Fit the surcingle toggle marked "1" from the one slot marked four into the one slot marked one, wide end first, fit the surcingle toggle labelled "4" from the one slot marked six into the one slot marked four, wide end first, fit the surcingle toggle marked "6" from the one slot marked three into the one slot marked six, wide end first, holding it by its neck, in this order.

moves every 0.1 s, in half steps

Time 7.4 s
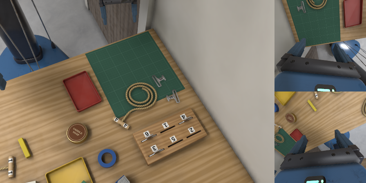C563 R402669337510599491401510494094e340635395 L496678412509597478401506488094e420647451

hold
B501502497
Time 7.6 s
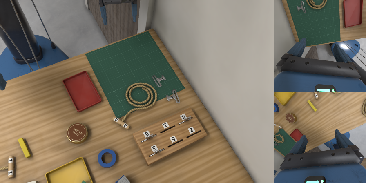C563 R402669337510599490401510494094e340635395 L496678412509597478401506488094e420647451

B504506488
B508513475
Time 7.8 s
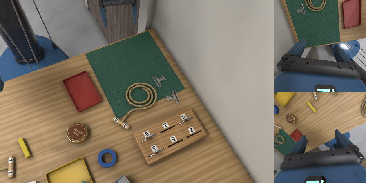C563 R400669336510599490401510497094e340635395 L496677408508597477401506491094e421647449

B512519463
B515524453
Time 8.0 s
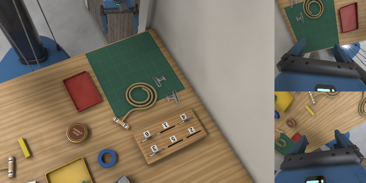C563 R398669331510599489401510503094e341635394 L498677397507597477400506497094e425647444

B519529444
B521533437
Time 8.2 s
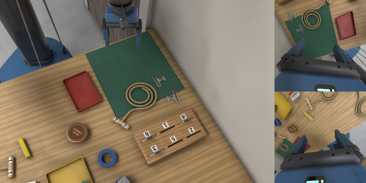C563 R394669325508599489401510512094e343635393 L500678382505597476400506506094e430647436

B523535431
B525536426
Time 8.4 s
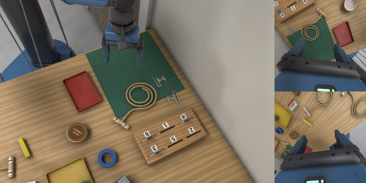C563 R388669319507599488403510523094e345635392 L500678363502597476402506517094e436647425

B526537424
B526538425
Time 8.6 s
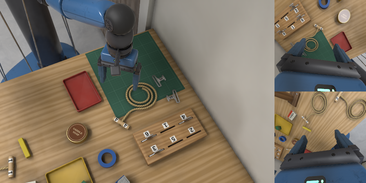C563 R381669312506599487407510534094e347635390 L497678343499597476404506529094e441647412

B524536428
R500500500 L500500500 B523534432
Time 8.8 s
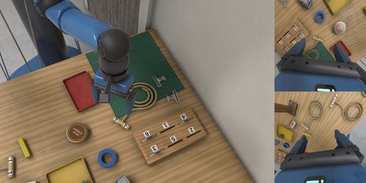C563 R374669307504599487411510544094e348635388 L492678325496597476408506539094e445647400

B521531438
B517527446
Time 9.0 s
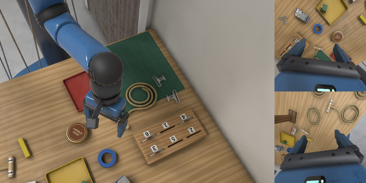C563 R368669303503599487415510552094e349635386 L487678310494597477412506547094e446647388

B514522455
B511517467
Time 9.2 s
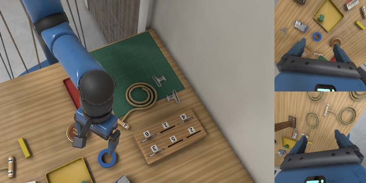C563 R362669301502599486419510558094e350635385 L482678300493597477415506553094e447647380

B507511479
hold
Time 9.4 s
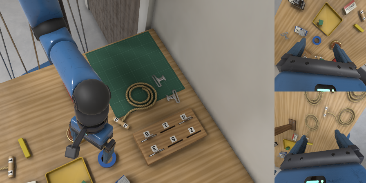C563 R360669300502599486420510560094e350635384 L480678296492597478417506555094e447647376

hold
hold
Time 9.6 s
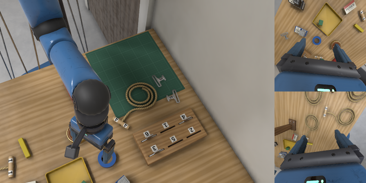C563 R361669300502599486420510560094e350635384 L480678297492597477417506555094e447647376

hold
hold
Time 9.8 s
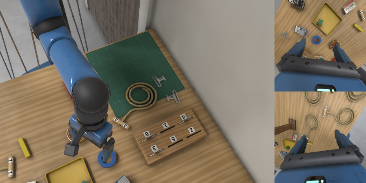C563 R360669301502599486420510560094e350635384 L480678297492597477417506555094e447647376

hold
L511506498501512494500
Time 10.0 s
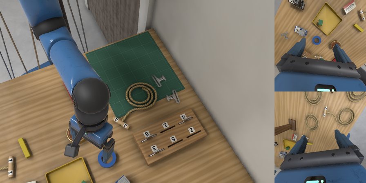C563 R361669300502599486420510560094e350635384 L480678297492597477417507556094e447647376

L522512503501524488492
L536516506502538482500
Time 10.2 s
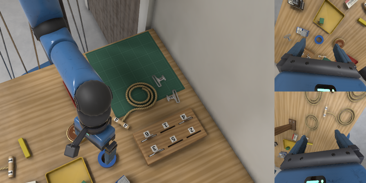C563 R361669300502599486420510560094e350635384 L483680297495598479425511565094e447647375

L545520508505548477487
L549522509508554473500
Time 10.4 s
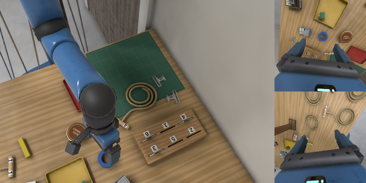C563 R361669300502599486420510560094e350635384 L489682298501598481440515579089e448646375

L547522509510556474482
L547520511512556476500
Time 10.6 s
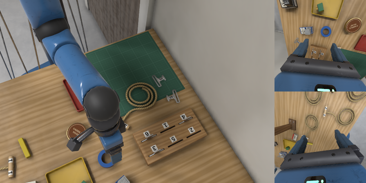C563 R361669300502599486420510560094e350635384 L494685299507599485460517590076e449646374

L548520513514556476495
L548518515513556478500
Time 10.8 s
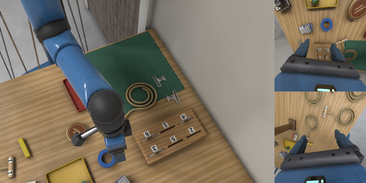C563 R361669300502599486420510560094e350635384 L499687301512599488482514597071e449646373

L546516516517556479495
L546516516519558480500
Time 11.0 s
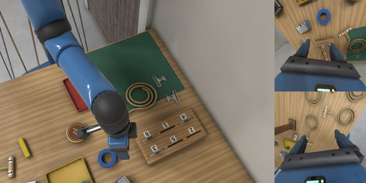C563 R361669300502599486420510560094e350635384 L504689302517598491505508600066e450646373

L545516518521558480495
L545516518522558482500
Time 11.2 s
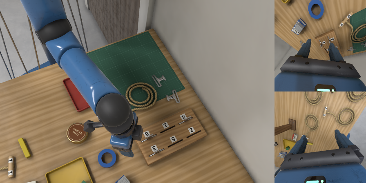C563 R361669300502599486420510560094e350635384 L510691305523597495527499596061e451646372

L545514518526558483495
L545512520528558484500
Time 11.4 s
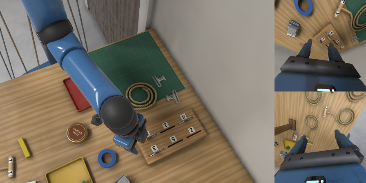C563 R361669300502599486420510560094e350635384 L515693307528596499547487587056e451646371

L542512522530558486495
L542510522531558489500
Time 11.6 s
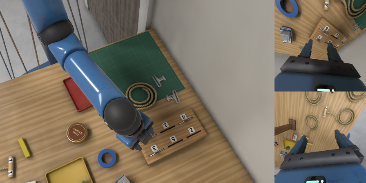C563 R361669300502599486420510560094e350635384 L519694309533594504564475572051e452646371

L542508522531558491495
L542508524533558491500
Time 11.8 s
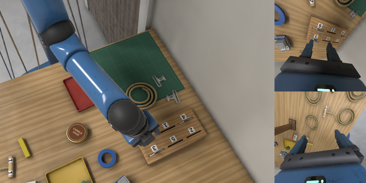C563 R361669300502599486420510560094e350635384 L524695311537593507578465553046e453645370

L539508525537558492495
L537508525538558494500
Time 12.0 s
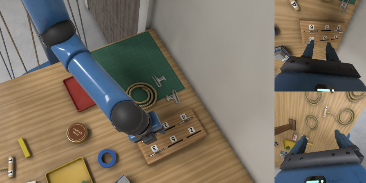C563 R361669300502599486420510560094e350635384 L528696314541590512586457529041e454645370

L538506523540556495495
L538504523540556497500
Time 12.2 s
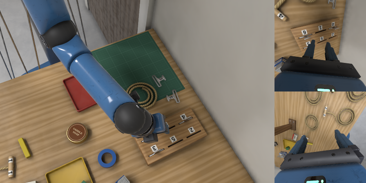C563 R361669300502599486420510560094e350635384 L533697317546587516588453503036e455645369

L538502523542556497500
L537504525545556500500
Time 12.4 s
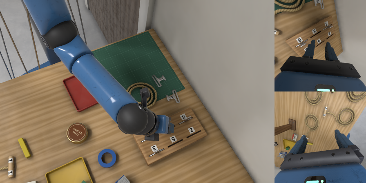C563 R361669300502599486420510560094e350635384 L537697319550584520586455476036e455645369

L536502524547556502500
L534502524547554502500
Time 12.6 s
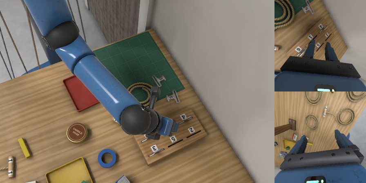C563 R361669300502599486420510560094e350635384 L541697322553581524579462451036e456645368

L534500524546552504500
L530500521544548506500
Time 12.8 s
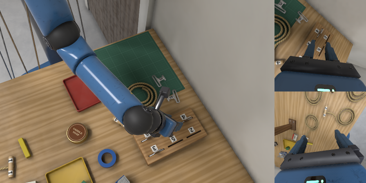C563 R361669300502599486420510560094e350635384 L545698325557578527568474431036e457644368

L525498518540542505500
L519500515534534504500
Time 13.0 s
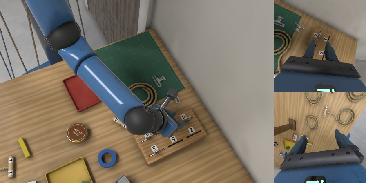C563 R361669300502599486420510560094e350635384 L547698326559575529557487419036e458644367

L516500512526528504500
L512498509520520502500
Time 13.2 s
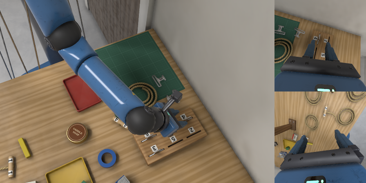C563 R361669300502599486420510560094e350635384 L549698328561573530549495413036e458644367

L509498506516514502500
hold
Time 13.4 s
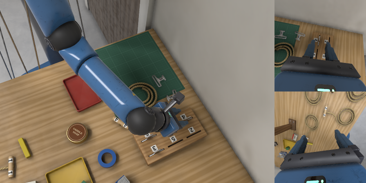C563 R361669300502599486420510560094e350635384 L550697328562572531545500411036e458644367

L500500502
hold
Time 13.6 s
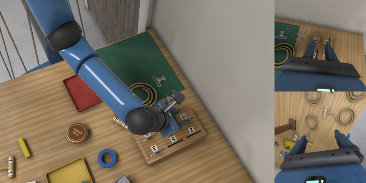C563 R361669300502599486420510560094e350635384 L549698328562572531545500411036e458644367

hold
L511516507
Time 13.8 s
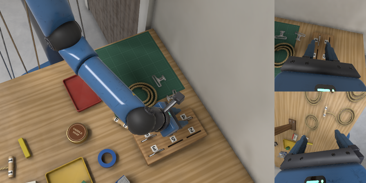C563 R361669300502599486420510560094e350635384 L550698328562572531545500411036e458644367

L522536513500500500492
L529548517
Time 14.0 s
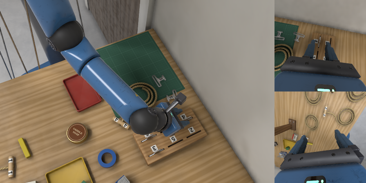C563 R360669300502599486420510560094e350635384 L553703330562572531545500411036e460644367

L533550518500500500486
L529546515
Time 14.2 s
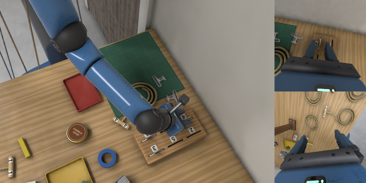C563 R361669300502599486420510560094e350635384 L556709332562572532545501411026e463643365

L524536512500500500484
L514524509
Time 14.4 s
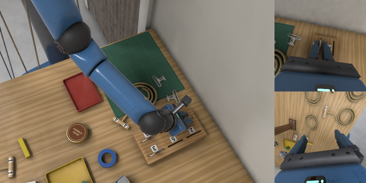C563 R361669300502599486420510560094e350635384 L559712333562572532545501411018e465642364

L511514507
L503508503
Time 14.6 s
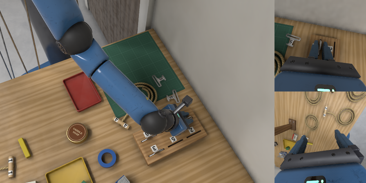C563 R361669300502599486420510560094e350635384 L560714334562572532545500411018e467641363

hold
L500500500
L500500500500500500482
hold
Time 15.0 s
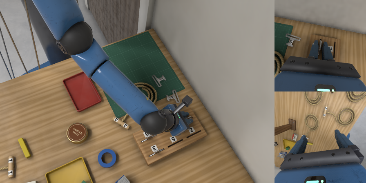C563 R361669300502599486420510560094e350635384 L560714334562572532545500411018e467641363

hold
hold
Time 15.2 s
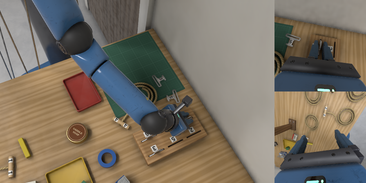C563 R361669300502599486420510560094e350635384 L560714334562572532545500411011e467641363

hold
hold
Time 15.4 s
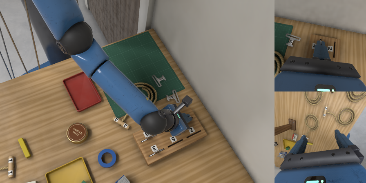C563 R361669300502599486420510560094e350635384 L560714334562572532545500411002e467641363

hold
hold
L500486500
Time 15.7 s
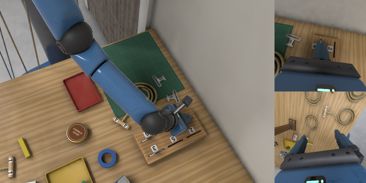C563 R361669300502599486420510560094e350635384 L560714334562572532545500411002e467641363

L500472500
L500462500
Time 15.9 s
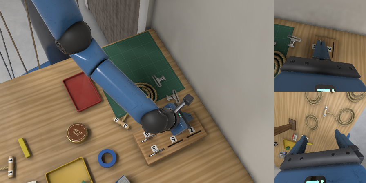C563 R361669300502599486420510560094e350635384 L560710334562572532545500411003e466642364

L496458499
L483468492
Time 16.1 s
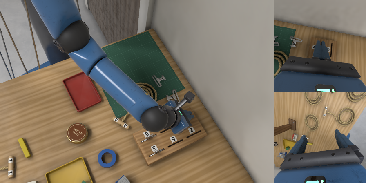C563 R361669300502599486420510560094e350635384 L559705333562572531545500411000e464642365

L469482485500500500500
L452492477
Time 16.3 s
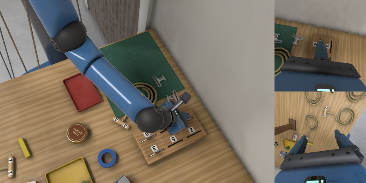C563 R361669300502599486420510560094e350635384 L555704331562572531545500411000e462643366

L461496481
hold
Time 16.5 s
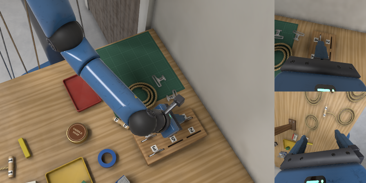C563 R360669300502599486420510560094e350635384 L551704329562572531545500411000e460644366

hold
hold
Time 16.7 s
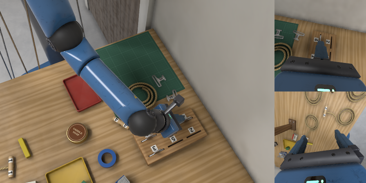C563 R360669300502599486420510560094e350635384 L551704329562572531545500411000e460644366

L500500500500500500520
hold
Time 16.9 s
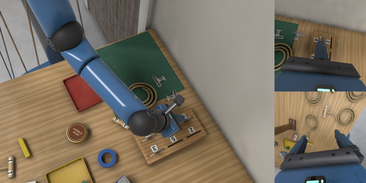C563 R361669300502599486420510560094e350635384 L551704329562572531545500411000e460644366

hold
hold
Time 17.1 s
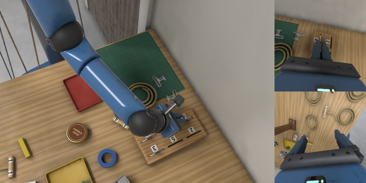C563 R361669300502599486420510560094e350635384 L551704329562572531545500411016e460644366

hold
hold
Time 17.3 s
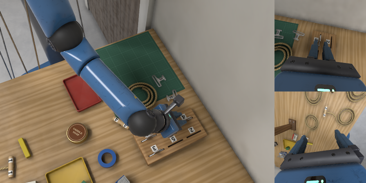C563 R361669300502599486420510560094e350635384 L551704329562572531545500411020e460644366

L509508506
L522524513
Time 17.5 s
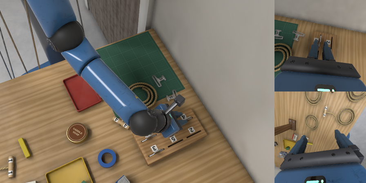C563 R361669300502599486420510560094e350635384 L552705330562572531545500411020e460644366

L531534515
L531538515
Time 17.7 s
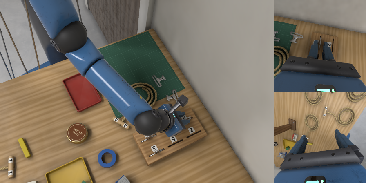C563 R361669300502599486420510560094e350635384 L556710332562572532545500411020e463643365

L528532512
L518522510
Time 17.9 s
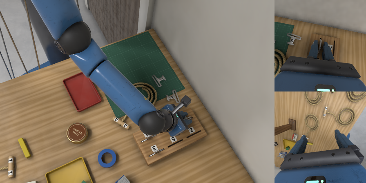C563 R361669300502599486420510560094e350635384 L559713333562572532545500411020e465642364

L511510507
hold
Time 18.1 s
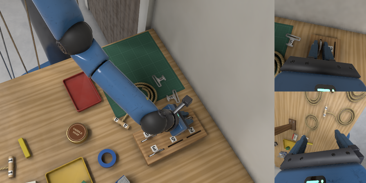C563 R361669300502599486420510560094e350635384 L560714334562572532545500411020e467641363

L500500500
L500500500500500502480
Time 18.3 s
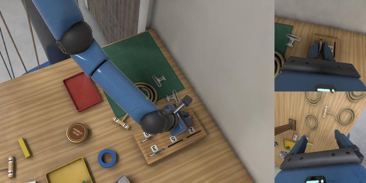C563 R360669300502599486420510560094e350635384 L559714334562572531545500411020e467641363

hold
hold
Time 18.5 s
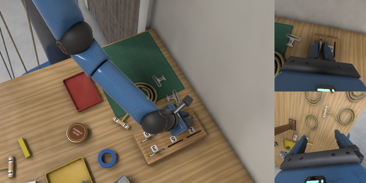C563 R361669300502599486420510560094e350635384 L560714334562572531545500411020e467641363

hold
hold
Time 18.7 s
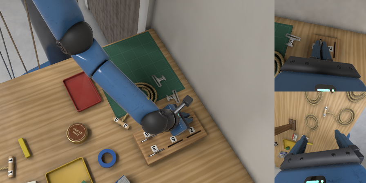C563 R361669300502599486420510560094e350635384 L560714334562572531545500411004e467641363

hold
hold
hold
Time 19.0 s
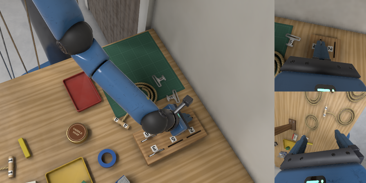C563 R361669300502599486420510560094e350635384 L560714334562572531545500411003e467641363

L500486500
L500474500
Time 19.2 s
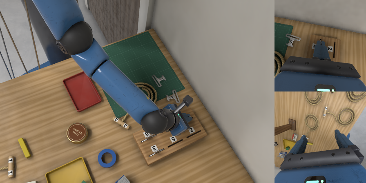C563 R361669300502599486420510560094e350635384 L560713334562572531545500411003e467641364

L498462500
L496458499
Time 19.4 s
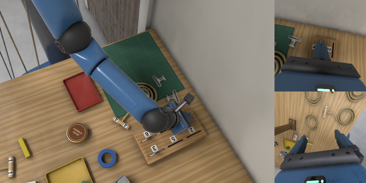C563 R361669300502599486420510560094e350635384 L560709334562572531545500411003e465642365

L483466492
L469482485
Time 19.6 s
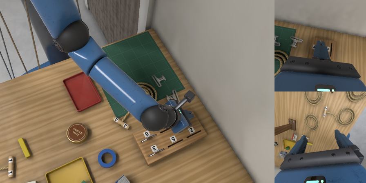C563 R361669300502599486420510560094e350635384 L558705333562572531545500411003e464643366

L452492477500500498500
L443498471
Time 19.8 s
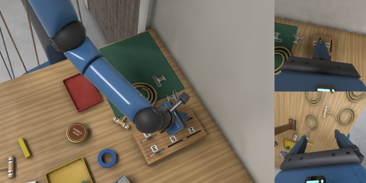C563 R361669300502599486420510560094e350635384 L553704330562572531545500411003e461643366

L445504473
L455508480
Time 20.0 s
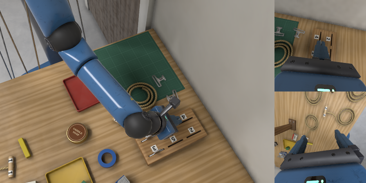C563 R361669300502599486420510560094e350635384 L547704327562572531545500411003e458644367

L474516488
L489522495
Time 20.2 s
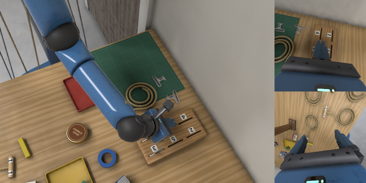C563 R360669300502599486420510560094e350635384 L543706326562572531545500411003e457644367

L497518497
L500512500
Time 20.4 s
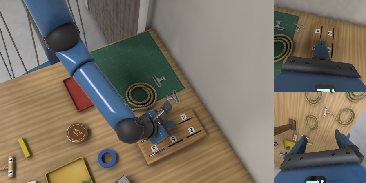C563 R361669300502599486420510560094e350635384 L543708325562572531545500411003e457644366

hold
L500500500
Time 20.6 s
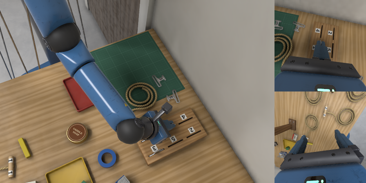C563 R361669300502599486420510560094e350635384 L543709325562572531545500411003e457644366

hold
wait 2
L500502500
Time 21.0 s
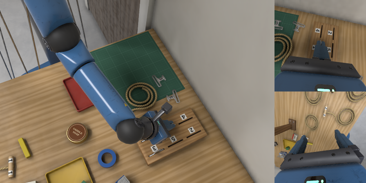C563 R361669300502599486420510560094e350635384 L543709325562572531545500411003e457644366

L500504500
L500506500
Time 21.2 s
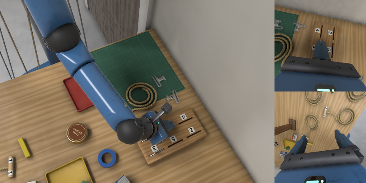C563 R361669300502599486420510560094e350635384 L543710325562572531545500411003e457644366

L500508500
L500510500
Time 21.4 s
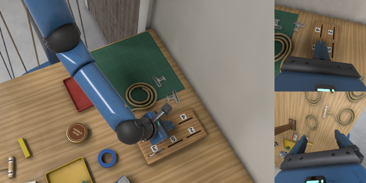C563 R361669300502599486420510560094e350635384 L543711325562572531545500411003e458644365

L500510500
L500510500
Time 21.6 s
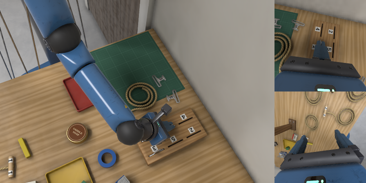C563 R361669300502599486420510560094e350635384 L543712325562572531545500411003e458644365

L500510500
L500510500
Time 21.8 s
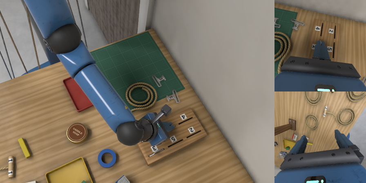C563 R361669300502599486420510560094e350635384 L543713325562572531545500411003e458644365

L500508502
L500504502
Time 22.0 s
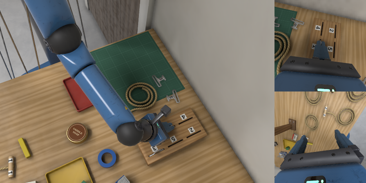C563 R361669300502599486420510560094e350635384 L543714325562572531545500411003e459643364

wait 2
L500502500500500500517
hold
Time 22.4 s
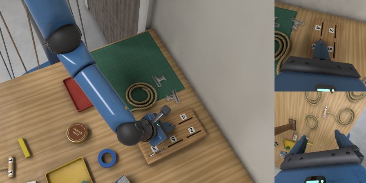C563 R361669300502599486420510560094e350635384 L543714325562572531545500411003e459643364

hold
hold
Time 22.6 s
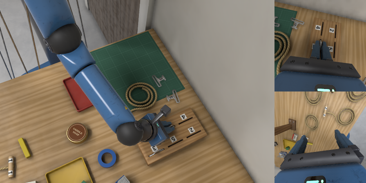C563 R361669300502599486420510560094e350635384 L543714325562572531545500411018e459643364

L500500500
hold
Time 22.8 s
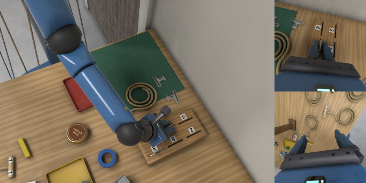C563 R361669300502599486420510560094e350635384 L543714325562572531545500411020e459643364

L498490500500500500508
L496474499
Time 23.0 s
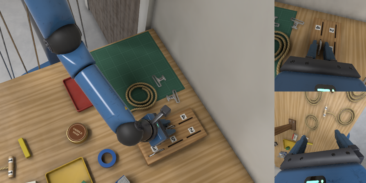C563 R361669300502599486420510560094e350635384 L543714325562572531545500411028e458644365

L494460499500500502508
L491452496
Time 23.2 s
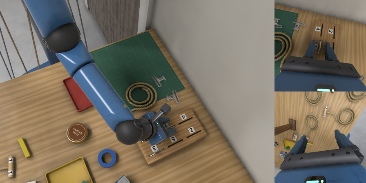C563 R361669300502599486420510560094e350635384 L542709325562572531545500411036e457644366

L481458492
L467472484
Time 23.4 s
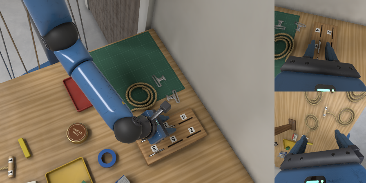C563 R361669300502599486420510560094e350635384 L540705324562573531545500411036e456645367

L452486475
L439494470
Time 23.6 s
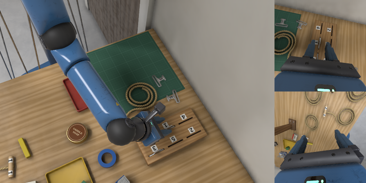C563 R361669300502599486420510560094e350635384 L535703321562572531545500411036e454645368

L436498467500500502500
L441502470
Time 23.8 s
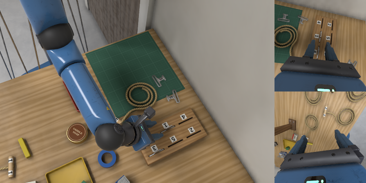C563 R361669300502599486420510560094e350635384 L528703318561573531545500411036e452645368

L452504477
L465504484
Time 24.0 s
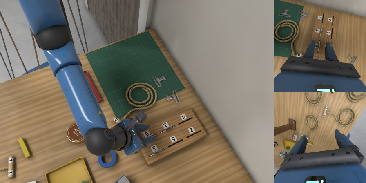C563 R360669300502599486420510560094e350635384 L522703315561573531545500411036e451645367

L478504489
hold
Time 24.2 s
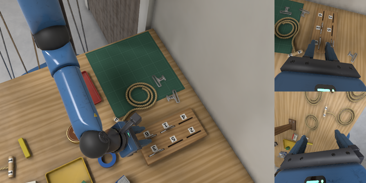C563 R361669300502599486420510560094e350635384 L519703314561573531545500411036e450645367

hold
hold
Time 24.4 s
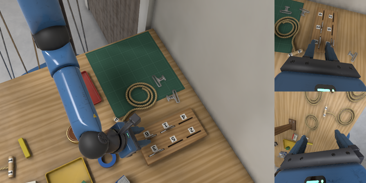C563 R361669300502599486420510560094e350635384 L519704314561573531545500411036e450645367

hold
L511516505500500500497
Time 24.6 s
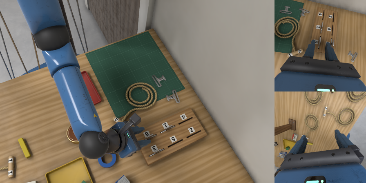C563 R361669300502599486420510560094e350635384 L520704314561573531545500411036e450645367

L522534511500500500488
L524540514
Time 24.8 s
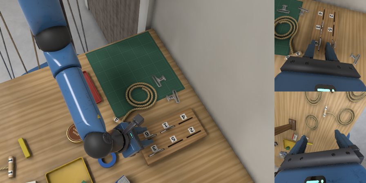C563 R360669300502599486420510560094e350635384 L522708315561573531545500411029e451645366

L522536511500500500482
L517528508
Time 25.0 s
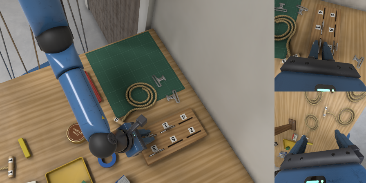C563 R361669300502599486420510560094e350635384 L525712316561573531545501411018e452645365

L511518507
L505508503
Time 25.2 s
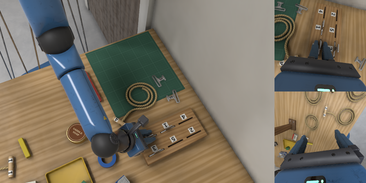C563 R361669300502599486420510560094e350635384 L526714317561573531545501411018e453644364

hold
hold
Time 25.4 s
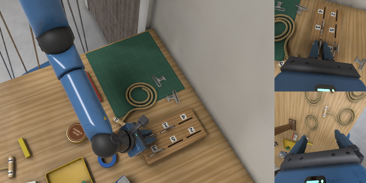C563 R361669300502599486420510560094e350635384 L526714317561573531545500411018e453644364

L500500502498500500482
hold
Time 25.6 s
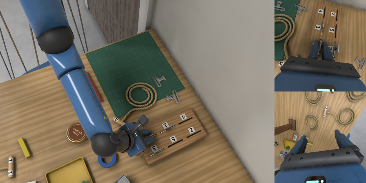C563 R361669300502599486420510560094e350635384 L526714317561573530545500411018e453644365

L500498500
hold
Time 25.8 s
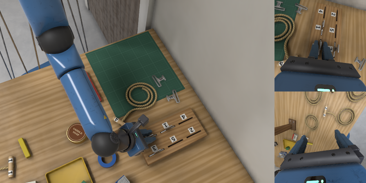C563 R361669300502599486420510560094e350635384 L526714317561573530545499411018e453644365

hold
L500500500
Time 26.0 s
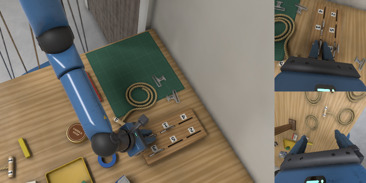C563 R361669300502599486420510560094e350635384 L526714317561573530545500411012e453644365

hold
hold
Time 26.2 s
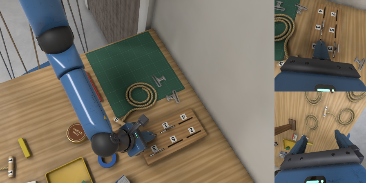C563 R361669300502599486420510560094e350635384 L526714317561573530545499411003e453644365

hold
hold
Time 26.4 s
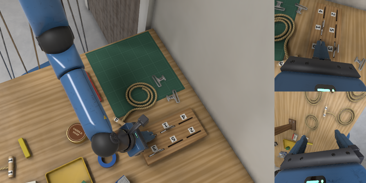C563 R361669300502599486420510560094e350635384 L526714317561573530545499411002e453644365

L500488500
L500474500
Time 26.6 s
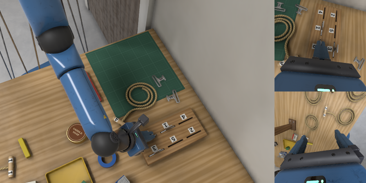C563 R361669300502599486420510560094e350635384 L526712317561573530545499411002e453644365

L500458500
L502446502
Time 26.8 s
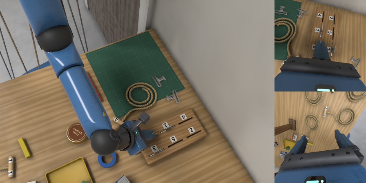C563 R361669300502599486420510560094e350635384 L526707316561573530545499411002e452645366

L505442505
L511442507502500500500
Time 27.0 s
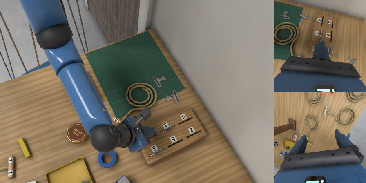C563 R361669300502599486420510560094e350635384 L526701317561573530545499411002e451645368

L522452511
L537464519
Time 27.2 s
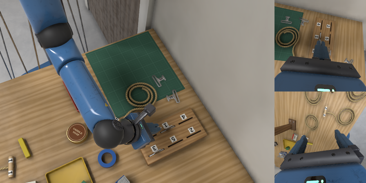C563 R360669300502599486420510560094e350635384 L529696319561573530545500411002e452645368

L555476527
L570484534
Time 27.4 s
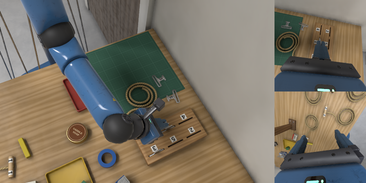C563 R361669300502599486420510560094e350635384 L536693322561573531545500411002e453645369

L579492540
L583500541
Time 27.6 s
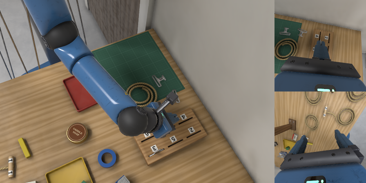C563 R361669300502599486420510560094e350635384 L545693327561573531545500411002e456645368

L576510538
L565520531
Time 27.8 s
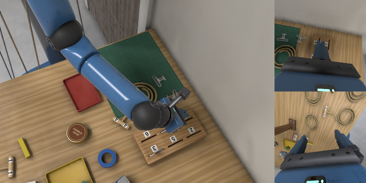C563 R361669300502599486420510560094e350635384 L553695331561573531545500411002e459644367

L546530525
L531538515
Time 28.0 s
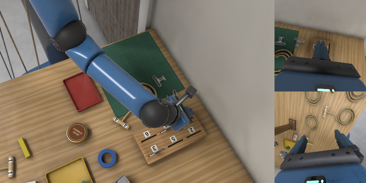C563 R361669300502599486420510560094e350635384 L558698333561573531545500411002e462643367

L517544508
L505542503
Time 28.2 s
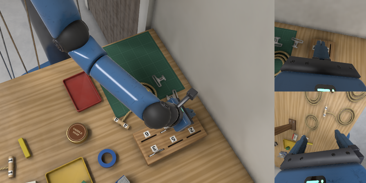C563 R361669300502599486420510560094e350635384 L560703334561573531545500411002e464643366

L500536502
L500526500
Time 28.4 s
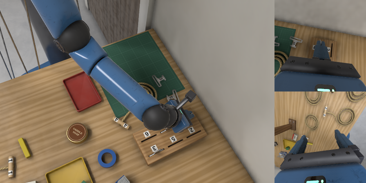C563 R361669300502599486420510560094e350635384 L560707334561573531545500411002e465642365

L500516500
L500508500
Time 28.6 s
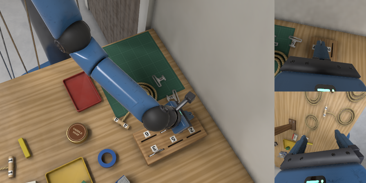C563 R361669300502599486420510560094e350635384 L560709334561573531545500411002e465642365

L500504500
hold
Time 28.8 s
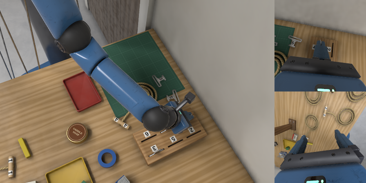C563 R361669300502599486420510560094e350635384 L560709334561573531545500411002e465642365

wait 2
L500500500
L500504500
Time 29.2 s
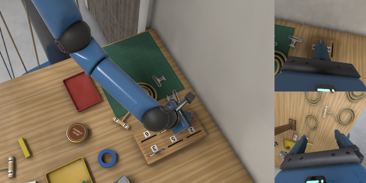C563 R361669300502599486420510560094e350635384 L560709334561573531545500411002e465642365

L500506500
L500508500
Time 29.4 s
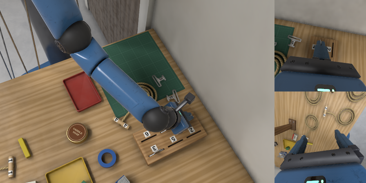C563 R361669300502599486420510560094e350635384 L560710334561573531545500411002e466642364

L500510500
L500510500
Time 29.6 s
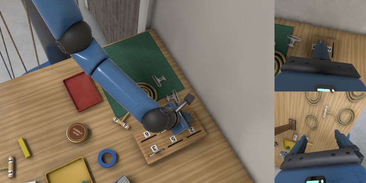C563 R361669300502599486420510560094e350635384 L560711334561573531545500411002e466642364

L498510502
L498510502
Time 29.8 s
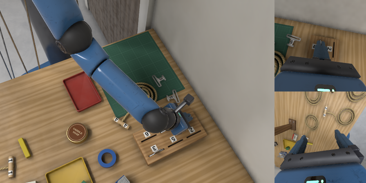C563 R361669300502599486420510560094e350635384 L560713334561573531545500411002e466641364

L500512500
L500510500
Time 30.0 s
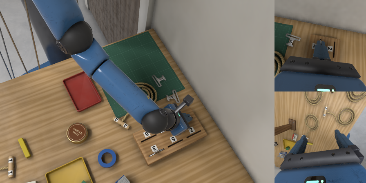C563 R361669300502599486420510560094e350635384 L560714334561573531545500411002e467641363

hold
L500502500
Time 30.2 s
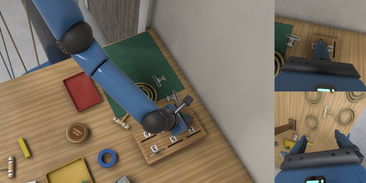C563 R361669300502599486420510560094e350635384 L560714334561573531545500411002e467641363

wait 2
L500502500500500500518
hold
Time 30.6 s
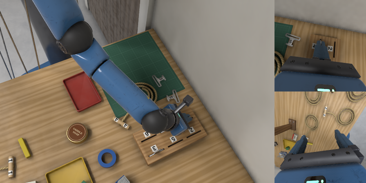C563 R360669300502599486420510560094e350635384 L560714334561573531545500411002e467641363

hold
hold
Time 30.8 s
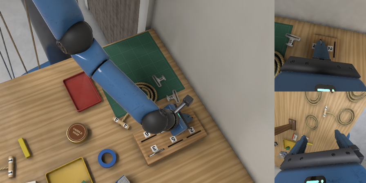C563 R361669300502599486420510560094e350635384 L560714334561573531545500411009e467641363

hold
hold
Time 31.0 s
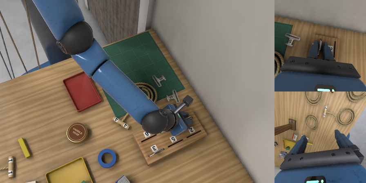C563 R361669300502599486420510560094e350635384 L560714334561573531545500411020e467641363

L500496500500500500508
L498482500
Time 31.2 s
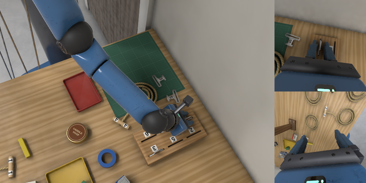C563 R361669300502599486420510560094e350635384 L560714334561573531545500411028e467641363

L496466499500500502508
L493454496
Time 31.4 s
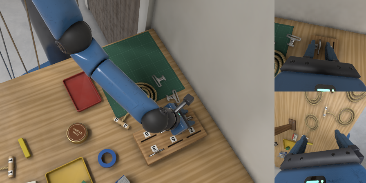C563 R361669300502599486420510560094e350635384 L559711333561573530545500411036e466642364

L488452491
L478462481
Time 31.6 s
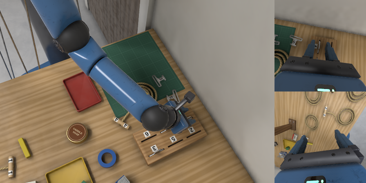C563 R361669300502599486420510560094e350635384 L558705332560574530545500411036e464643365

L466476470
L454488457
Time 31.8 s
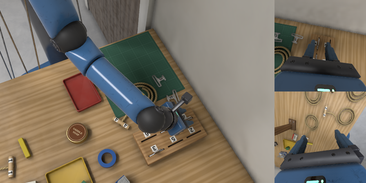C563 R361669300502599486420510560094e350635384 L554702329560574530545500411036e462643365

L445494445
L436498436
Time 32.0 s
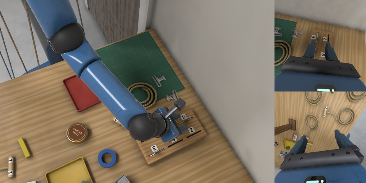C563 R361669300502599486420510560094e350635384 L548702323561574530545500411036e460643364

L433500434
L434502436
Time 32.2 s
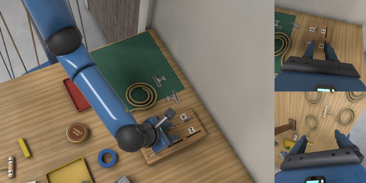C563 R361669300502599486420510560094e350635384 L541702316561573531545500411036e459643361

L437502441498500502500
L446504449
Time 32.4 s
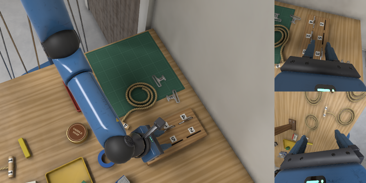C563 R361669300502599486420510560094e350635384 L534702309561574530545500411036e458642358

L456504457
L468506468
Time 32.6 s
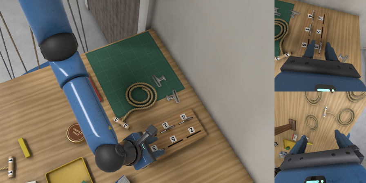C563 R361669300502599486420510560094e350635384 L529702304560574530545500411036e457641355

L476506478
L488504489
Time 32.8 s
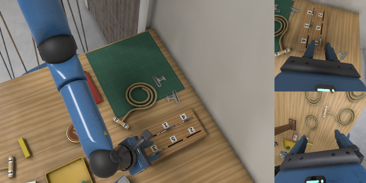C563 R361669300502599486420510560094e350635384 L526703301560574530545500411036e457641354

hold
L500500500
hold
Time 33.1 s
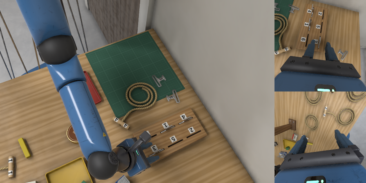C563 R361669300502599486420510560094e350635384 L525703301560574530545500411036e457640353

L502502502500500500496
L511518507
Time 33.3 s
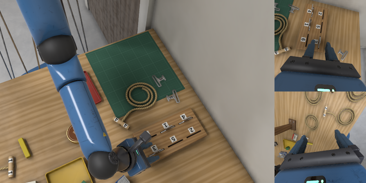C563 R361669300502599486420510560094e350635384 L526704301560574530545500411036e457640353

L520534511500500500487
L524538512
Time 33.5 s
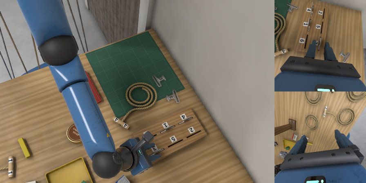C563 R360669300502599486420510560094e350635384 L528709302560574530545500411024e458640353

L524534512500500502488
L518526510
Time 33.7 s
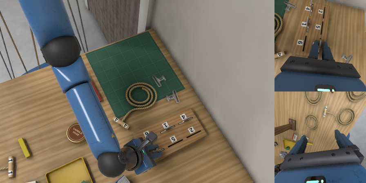C563 R361669300502599486420510560094e350635384 L531712304560574530545500411018e460639351

L511518507
L505508503
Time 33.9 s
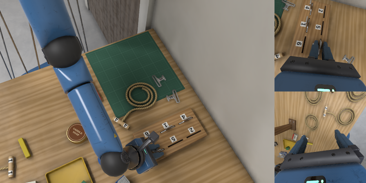C563 R361669300502599486420510560094e350635384 L532714304560574530545500411018e461639351

hold
hold
L498500500500500500482
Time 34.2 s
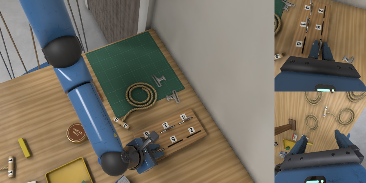C563 R361669300502599486420510560094e350635384 L532714304560574530545500411018e461639351

hold
hold
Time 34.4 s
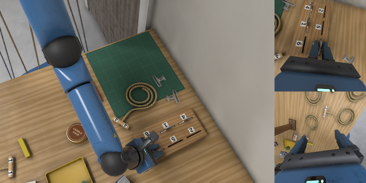C563 R361669300502599486420510560094e350635384 L532714304560574530545500411018e461639351

hold
hold
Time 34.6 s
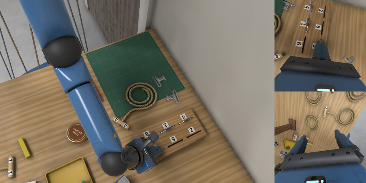C563 R361669300502599486420510560094e350635384 L532714304560574530545500411003e461639351

hold
hold
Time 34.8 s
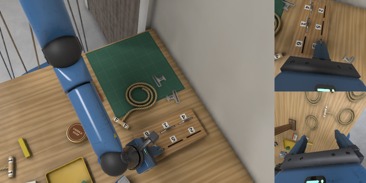C563 R361669300502599486420510560094e350635384 L532714304560574530545500411003e461639351

hold
L500488500
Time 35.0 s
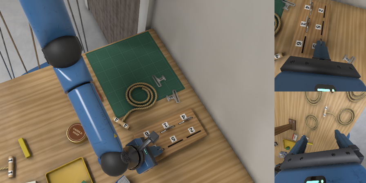C563 R361669300502599486420510560094e350635384 L532714304560574530545500411002e461639351

L500476500
L500464500
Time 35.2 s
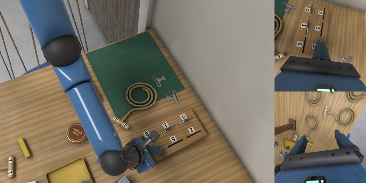C563 R361669300502599486420510560094e350635384 L532711304560575530545500411002e460639352

L499458504
L495466513
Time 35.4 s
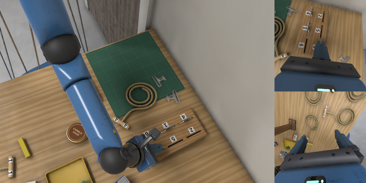C563 R361669300502599486420510560094e350635384 L532706305559575530545500411002e459640354

L489478522
L481490537
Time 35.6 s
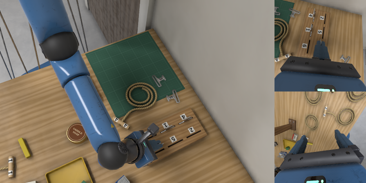C563 R361669300502599486420510560094e350635384 L530704308559575530545500411002e457642357

L477498546500500498500
L480506545
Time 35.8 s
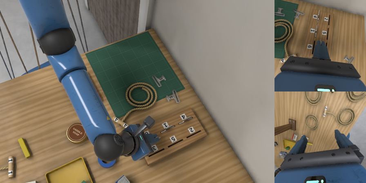C563 R361669300502599486420510560094e350635384 L527704313560574530545500411002e454644362

L484510535
L489516520
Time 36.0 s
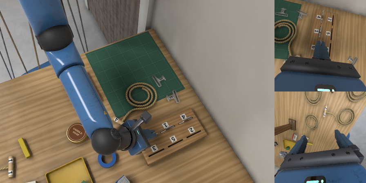C563 R360669300502599486420510560094e350635384 L526706316560574530545500411002e452645366

L496520507
L500516502
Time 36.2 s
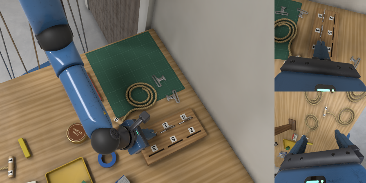C563 R361669300502599486420510560094e350635384 L526708317560574530545500411002e452645367

L500510500
hold
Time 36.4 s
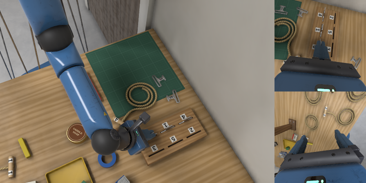C563 R361669300502599486420510560094e350635384 L526709317560574530545500411002e452645366

hold
hold
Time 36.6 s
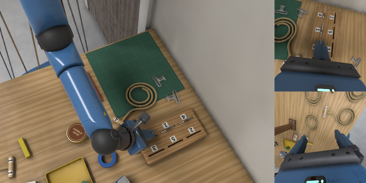C563 R361669300502599486420510560094e350635384 L526709317560574530545500411002e452645366

L500500500
hold
L500502500
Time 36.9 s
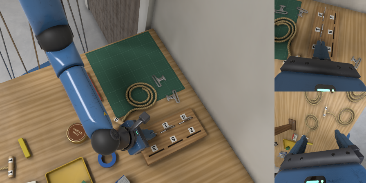C563 R361669300502599486420510560094e350635384 L526709317560574530545500411002e452645366

L500504500
L500506500
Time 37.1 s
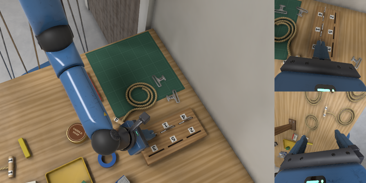C563 R361669300502599486420510560094e350635384 L526710317560574530545500411002e452645366

L500508500
L500510502
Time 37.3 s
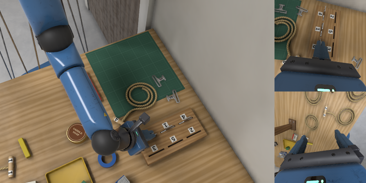C563 R361669300502599486420510560094e350635384 L526711317560574530545500411002e452645366

L500510500
L500510500
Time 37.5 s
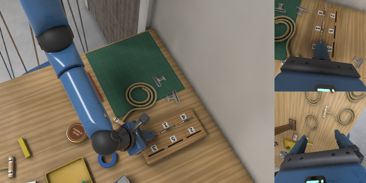C563 R361669300502599486420510560094e350635384 L526712317560574530545500411002e453645366

L500510500
L500510500
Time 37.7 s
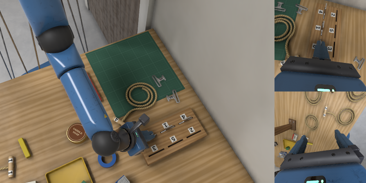C563 R361669300502599486420510560094e350635384 L526713317560574530545500411002e453644365

L500510500
hold
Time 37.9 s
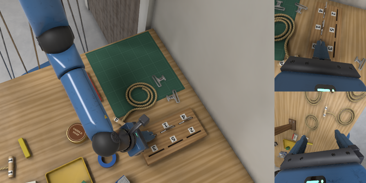C563 R361669300502599486420510560094e350635384 L526714317560574530545500411003e453644365

L500500500
hold
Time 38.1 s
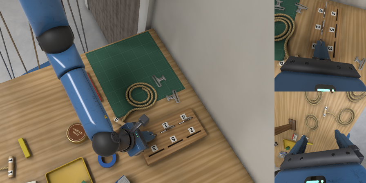C563 R361669300502599486420510560094e350635384 L526714317560574530545500411002e453644365

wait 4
L500500500500500500518
hold
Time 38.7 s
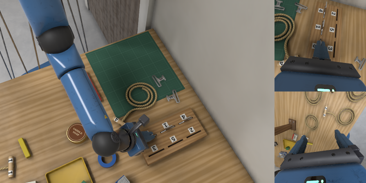C563 R361669300502599486420510560094e350635384 L526714317560574530545500411002e453644365

hold
hold
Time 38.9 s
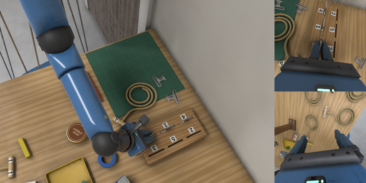C563 R361669300502599486420510560094e350635384 L526714317560574530545500411020e453644365

L500498500500500500508
L498486500
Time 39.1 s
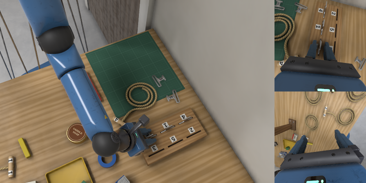C563 R361669300502599486420510560094e350635384 L526714317560574530545500411028e453644365

L496468499500500500508
L494448499
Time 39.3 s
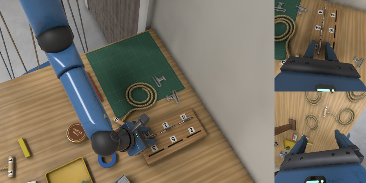C563 R361669300502599486420510560094e350635384 L525711316560574530545500411036e452645366

L490432498500500500508
L482424500
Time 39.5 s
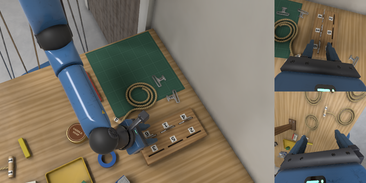C563 R361669300502599486420510560094e350635384 L524704316560574530545500410044e451645368

L471422502500500500506
L459438509
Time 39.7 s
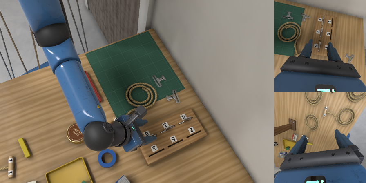C563 R361669300502599486420510560094e350635384 L521695316560575529544500410050e449646370

L452456514
L455474517
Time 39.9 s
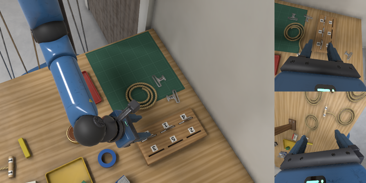C563 R361669300502599486420510560094e350635384 L516690317560575529544500410050e447646373

L464486514
L477494509
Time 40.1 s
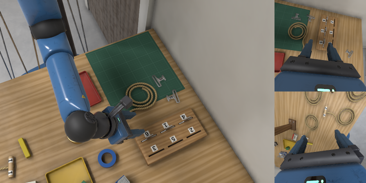C563 R360669300502599486420510560094e350635384 L511688319560574529544500410050e446647376

hold
L500500500
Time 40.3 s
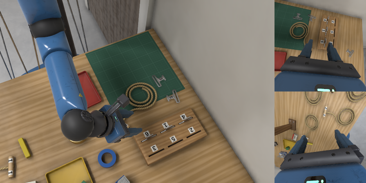C563 R360669300502599486420510560094e350635384 L510688320560574530544500410050e445647376

hold
hold
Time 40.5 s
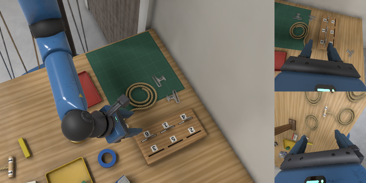C563 R361669300502599486420510560094e350635384 L510688319560574530545500410050e445647376

hold
hold
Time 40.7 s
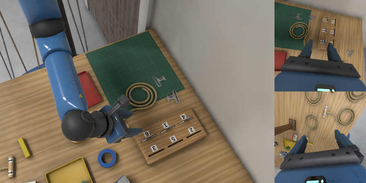C563 R361669300502599486420510560094e350635384 L510688319560574530545500410050e445647376

hold
hold
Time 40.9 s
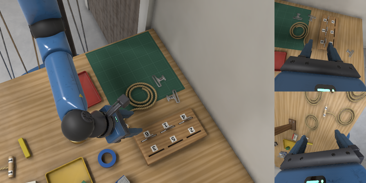C563 R361669300502599486420510560094e350635384 L510688319560574530545500410050e445647376

hold
hold
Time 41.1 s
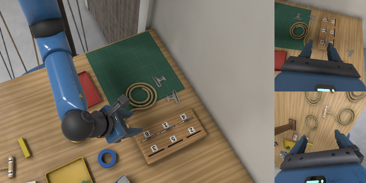C563 R361669300502599486420510560094e350635384 L510688319560574530545500410050e445647376

done
